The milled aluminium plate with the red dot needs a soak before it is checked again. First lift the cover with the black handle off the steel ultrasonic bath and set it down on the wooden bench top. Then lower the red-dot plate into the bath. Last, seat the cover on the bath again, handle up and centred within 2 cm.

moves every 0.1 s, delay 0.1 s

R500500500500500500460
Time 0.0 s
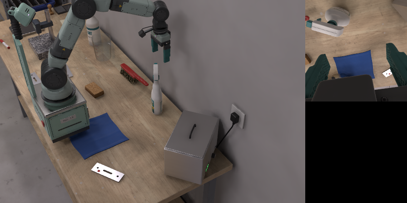C541 R503772646500600500551500414094e425695632

R503502494500499500460
R508505485500496500460
R514509473500493500500
R519513462500490500467
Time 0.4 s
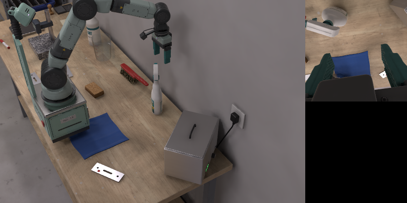C541 R506773640500600500556500417064e428696630

R521516456500488500500
R523517453500488500500
R524517452500488500500
R524517452500487500500
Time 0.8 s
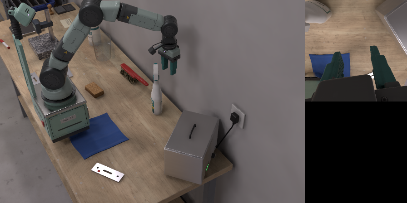C541 R515780621499600500569501428046e436701622

R524518452500487499500
R523518454499488499500
R523519453499488500500
R522519455500488500500
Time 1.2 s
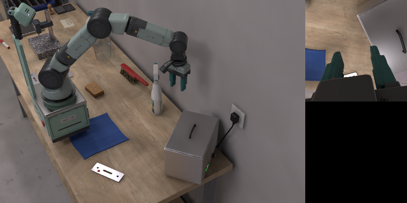C541 R524788600499600500581500442046e446711613

R523522454500487499500
R523523455500487499500
R521525458500489500500
R519528460500491500500
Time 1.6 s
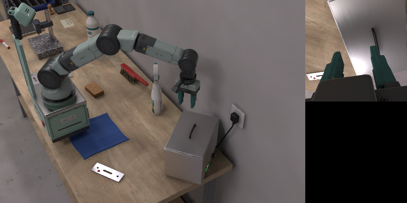C541 R533798581499600500591501458046e455725601

R515528469500493499500
R510524482
R505516493499499500500
R502508497499500500500
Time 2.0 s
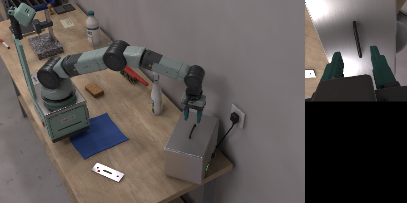C541 R537807572500600501593500463046e460736596

hold
hold
R500502500
R500509500
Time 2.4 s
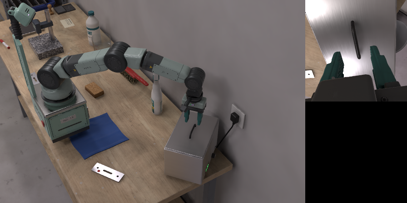C541 R537808572500600500593500463046e460737596

R500518499
R500524499
R499527499
R499523500
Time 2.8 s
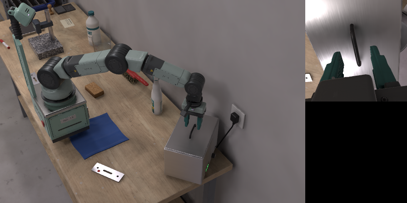C541 R537816571500600500593500463046e461739595

R500517500
R500509500
R500503500
hold
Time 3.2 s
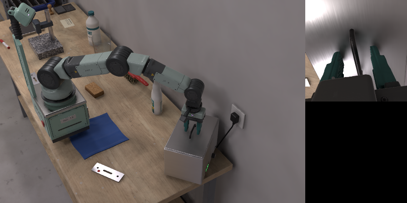C541 R537822571500600500593500463046e462742595

hold
R500499500500500500460
R500500500500500500460
R500500500500500500460
R500500500500500500463
hold
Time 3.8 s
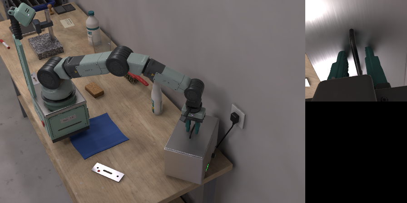C541 R537822571500600500593500463023e462742595

hold
hold
hold
R499495500
R498486501
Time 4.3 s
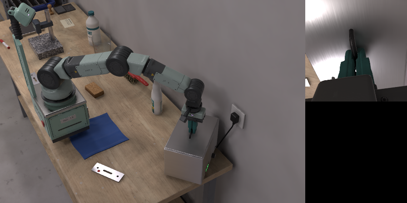C541 R537822571500600500593500463007e462741595

R489481503
R473484508
R459490512
R451495515
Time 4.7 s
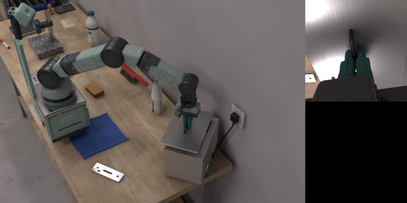C541 R527816575500600500593499463007e455726597

R447498516
R447499517
R447500517
R446501516
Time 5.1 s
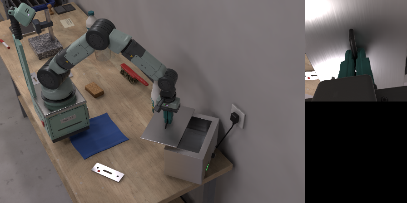C541 R505815583501600500593499463007e441709601

R450510515
R455524514
R468538510
R480548506
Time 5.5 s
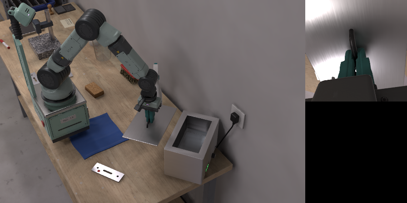C541 R488822588500600500593499463007e435703604

R491553503
R496556501
R499555500
R500554500
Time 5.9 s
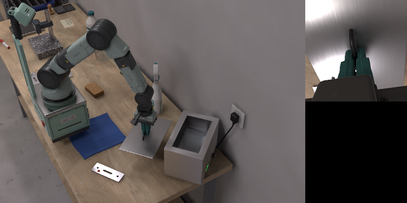C541 R485845590500600500593500463007e445713600

R501548500
R500538499
R500527499
R500518500
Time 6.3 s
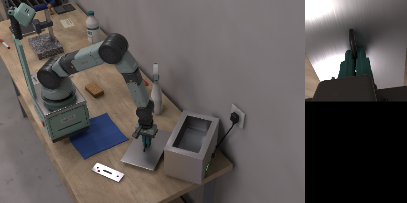C541 R485865589500600500593500464007e457730597

R500510500
R500504500
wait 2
R500503500500500500540
R500502500500500500540
R500501500500500500540
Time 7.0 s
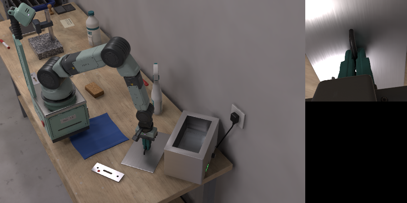C541 R485867589500600500593500463007e458732597

R500498500500500500540
R500488500500500500540
R499480499500501500535
R492479493500503500500
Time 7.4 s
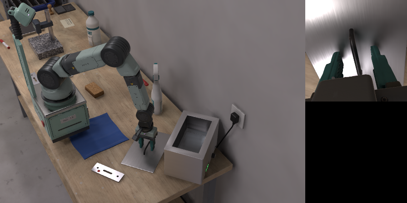C541 R485864589500600500593500463062e456728597

R483484485500507500500
R478489480500516500500
R475493479500525500500
R474496479501531500500
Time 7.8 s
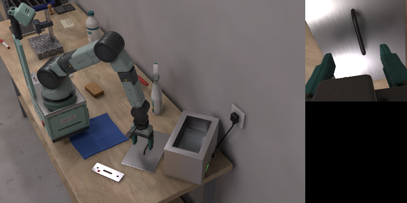C541 R477858583500600500585500448075e450722593

R475497479501532500500
R475497478500532501500
R476498478500532501500
R476499480500531500500
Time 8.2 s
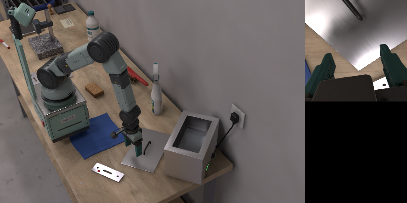C541 R466857575500600500553500415075e445720587

R476499479500531500500
R475498479500531500500
R475498478500532500500
R475499479500532500500
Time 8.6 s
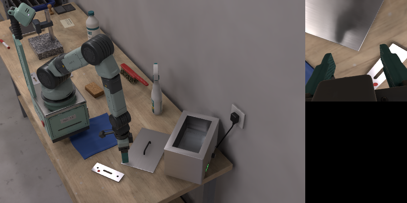C541 R456856566500600500510500400075e440718580

R475499478500532500500
R475499479500530500500
R475501479500528500500
R479507482500519500500
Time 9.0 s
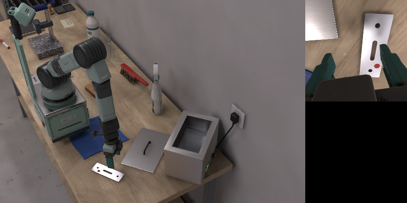C541 R445856558500600500464500407075e433718573

R485511487500509501500
R493508494
R498503498500500500500
hold
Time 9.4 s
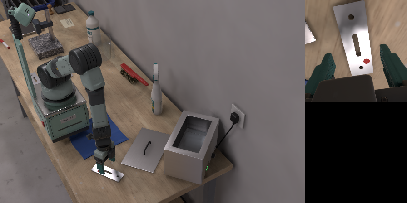C541 R439859553500600500452500412075e431720568

R500500500
R500501500
R500507500
R500514500
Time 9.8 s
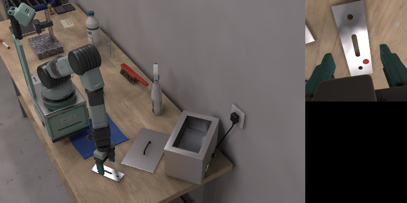C541 R439859553500600500453500412075e431721567

R500518501
R499519501500501500500
R499516500
R500513500
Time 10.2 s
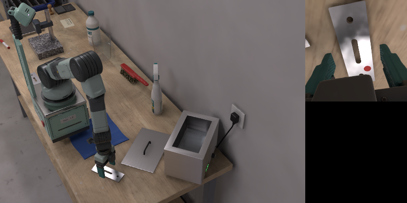C541 R439867553500600500452500412075e433728563

R501508500
hold
hold
hold
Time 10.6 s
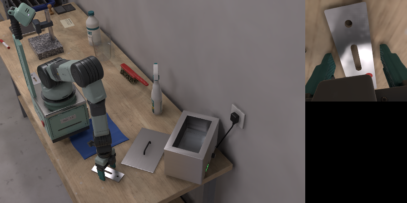C541 R439870553500600500452500412075e433730562

R499500500500500500460
R499500500500500500460
R500500500500500500460
R500500500500500500460
R500500500500500500460
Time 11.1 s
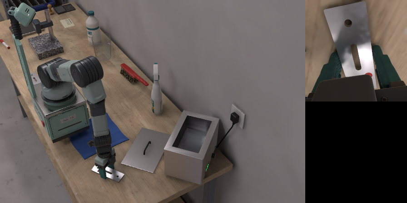C541 R439870553500600500452500412050e433730562

R500500500500500500490
R500494500500500500490
R500483500500500500490
R503470500500502500500
R506456501500505500500e499463535
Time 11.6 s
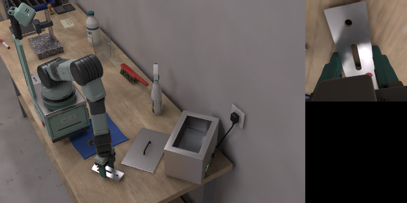C541 R439865553500600500451500413050e432724566

R512449502500511500500
R519448504500517500500
R527452505500520500500
R534456507500521500500
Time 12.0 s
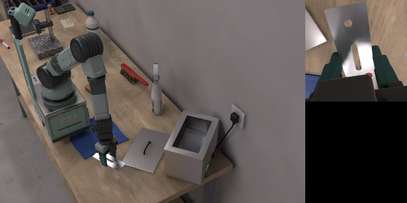C541 R445844554500600500436500423050e434709587

R540460508500522500500
R544465509500522500500
R547471509500521500500
R551475510500522500500
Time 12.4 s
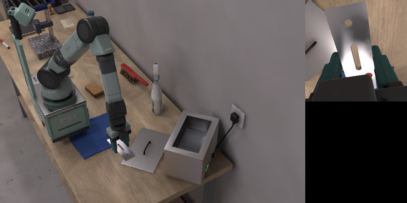C541 R463828557500600500415500447050e439706605

R551480510500521500500
R553483510500521500500
R555485511500522500500
R554489510500522499500
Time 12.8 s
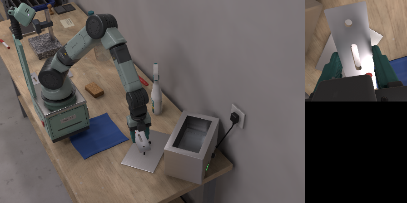C541 R485820561499600500403499476050e448713614

R554491510500522499500
R555492511500522500500
R556493511500522500500
R555495511500521499500
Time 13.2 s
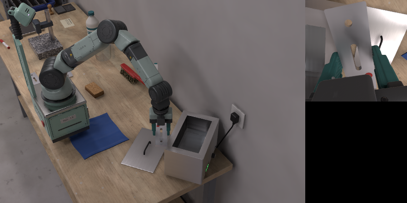C541 R505816564499600500400499505050e455721616

R555497510499520499500
R555501510500517499500
R544507509500511499500
R527514505500505499500
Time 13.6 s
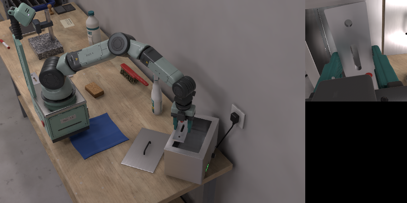C541 R531815568499600500406499534050e466741612

R514514503
R505508500
hold
hold
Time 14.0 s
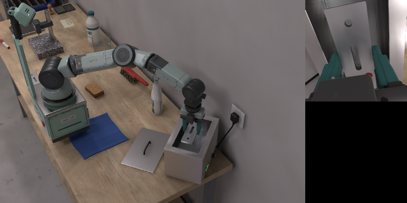C541 R536820569500600500407500537050e468746611

hold
R500511500
R500524500
R500538500
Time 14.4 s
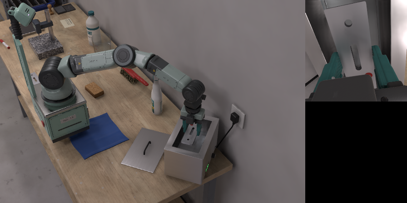C541 R536825569500600500407500537050e468748611

R500543499
R500547500
R500546500e506529500
R500538500
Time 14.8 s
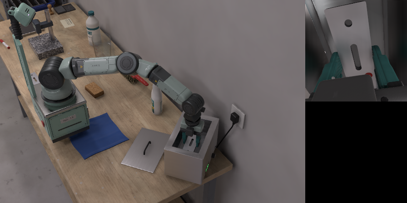C541 R536844569500600500407500537050e471759610

R500531500
R500522500
R500516500
R500508500
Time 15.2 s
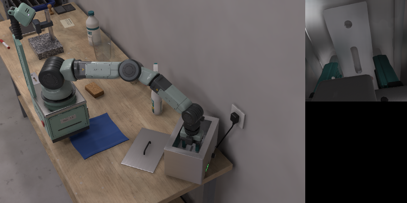C541 R536854569500600500407500537050e471766609

hold
hold
R500501500500500500514
R500501500500500500512
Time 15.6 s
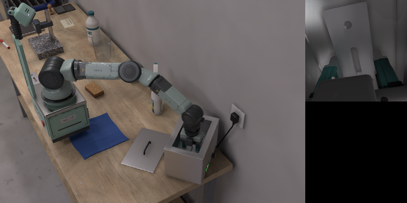C541 R536855569500600500407500537050e471766609

hold
hold
hold
hold
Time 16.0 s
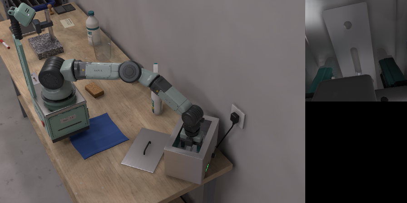C541 R536855569500600500407500537062e472766609

R500494500
R500484500
R500471500
R500459500
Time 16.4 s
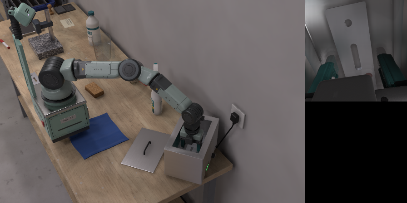C541 R536848569500600500407500537062e471762610

R500451500
R500446500
R498451500
R496460500
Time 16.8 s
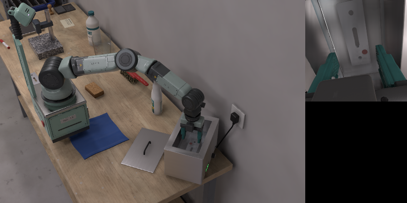C541 R536830569501600500407501537062e469752611

R486471500
R469483500
R455493500e484460524
R449498502
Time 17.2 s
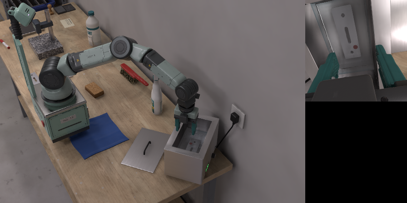C541 R525819569501600500407500537062e464735618

R446499506
R447500511
R449501518
R454505525
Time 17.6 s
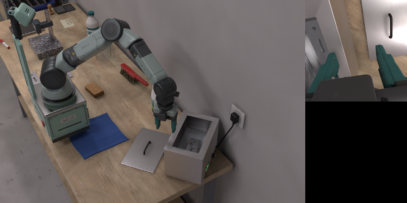C541 R503819575501600500407501537062e454719626

R460514529
R467527527
R475538522
R481547516
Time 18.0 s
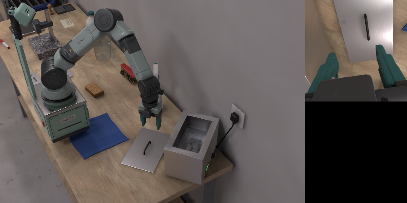C541 R490827585501600500407501537062e449714631

R488549509
R493550506
R496544503
R498534502
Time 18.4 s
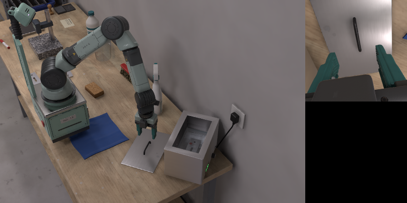C541 R485850589500600500407500537062e458725628

R499520501
R500508500
hold
hold
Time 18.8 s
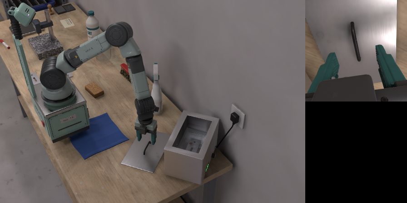C541 R485855589500600500407500537062e460728626

hold
R500507501500500500484
R500515501
R500520501e509515498
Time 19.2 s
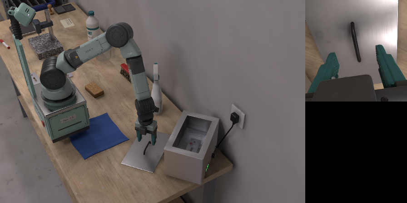C541 R485857590500600500407500537062e460728625

R500521501
R500519501
R500515500
hold
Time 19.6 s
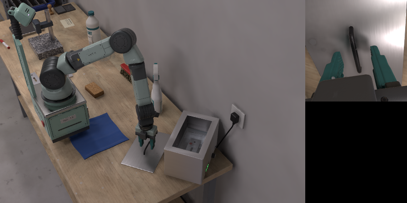C541 R485866590500600500407500537046e464736623

R500502500
hold
hold
R500500500500500500460
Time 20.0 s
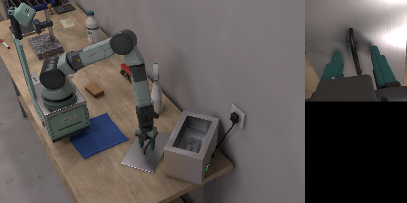C541 R485867590500600500407500537046e464736623

R500500500500500500460
R500500500500500500460
R500500500500500500463
hold
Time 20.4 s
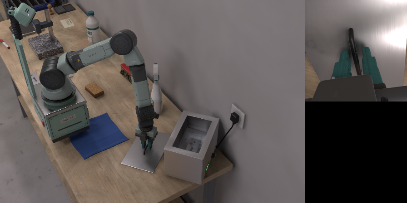C541 R485867590500600500407500537008e464736623

hold
R500498500
R500489500
R500478500
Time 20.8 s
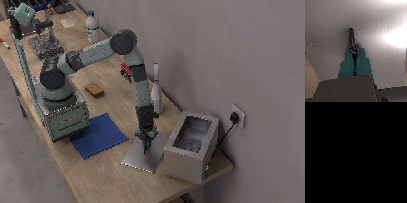C541 R485865590500600500407500537007e464735623

R501464500
R500454500
R500447500
R500445500
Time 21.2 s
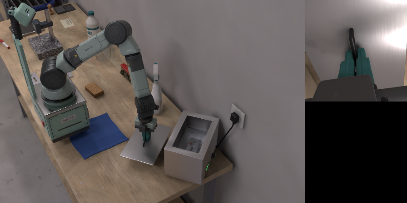C541 R485847590500600500407500537007e456722629

R501446499
R504445499
R513449496
R524454493
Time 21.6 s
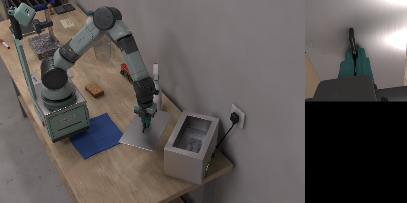C541 R487824589500600500407500537007e446711635

R536467488
R545482486
R551493484
R553498483
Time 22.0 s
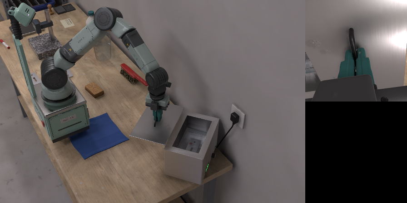C541 R502815584500600500407500537007e449714633

R552500483
R553500483
R553501484
R549503485
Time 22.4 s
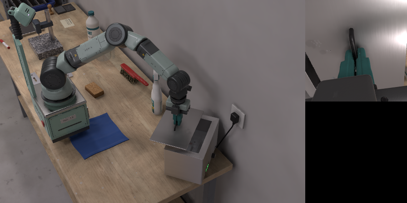C541 R526815575499600500407499537007e463733621

R536510489
R522516493
R511516497
R504513499
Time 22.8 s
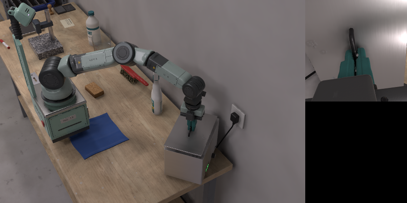C541 R537820571500600500407500537007e468747612

R501507500
hold
hold
R500501500500500500540
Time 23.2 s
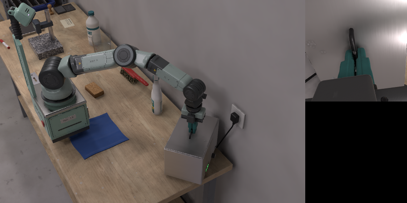C541 R537822571500600500407500537007e468747612

R500500500500500500540
R500499500500500500540
R500496500500500500540
R500488500500500500540
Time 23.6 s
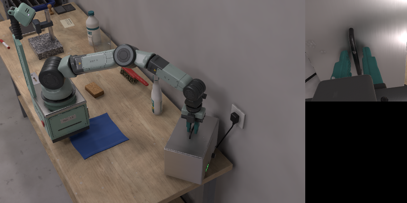C541 R537821571500600500407500537037e468747612

R499479500500500500540
R497467500500500500540
R494458502500500500529
R488454504e489473510
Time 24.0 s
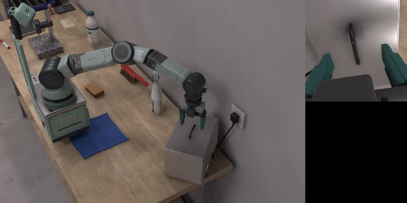C541 R536808572500600500407500537094e466740612

R483459505
R483468505
R486478504
R492489502
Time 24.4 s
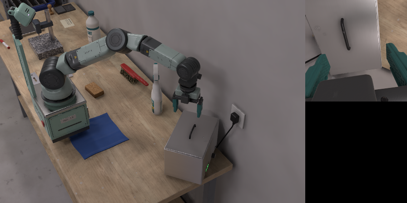C541 R529794574501600500407501537094e461729618

hold
hold
hold
hold
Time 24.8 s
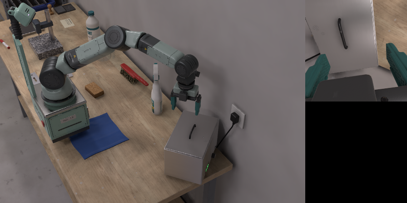C541 R529793574500600500407500537094e460729618

hold
hold
hold
hold
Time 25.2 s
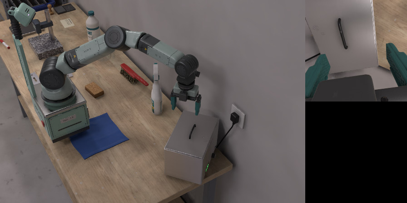C541 R529793574500600500407500537094e460729618

hold
hold
hold
hold
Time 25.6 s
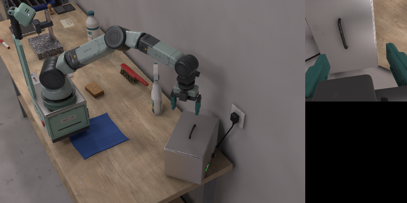C541 R529793574500600500407500537094e460729618

hold
hold
hold
hold
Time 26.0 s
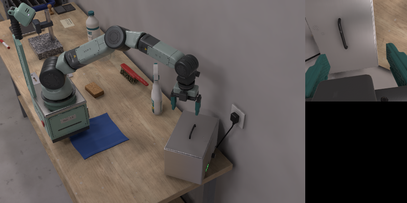C541 R529793574500600500407500537094e460729618

done
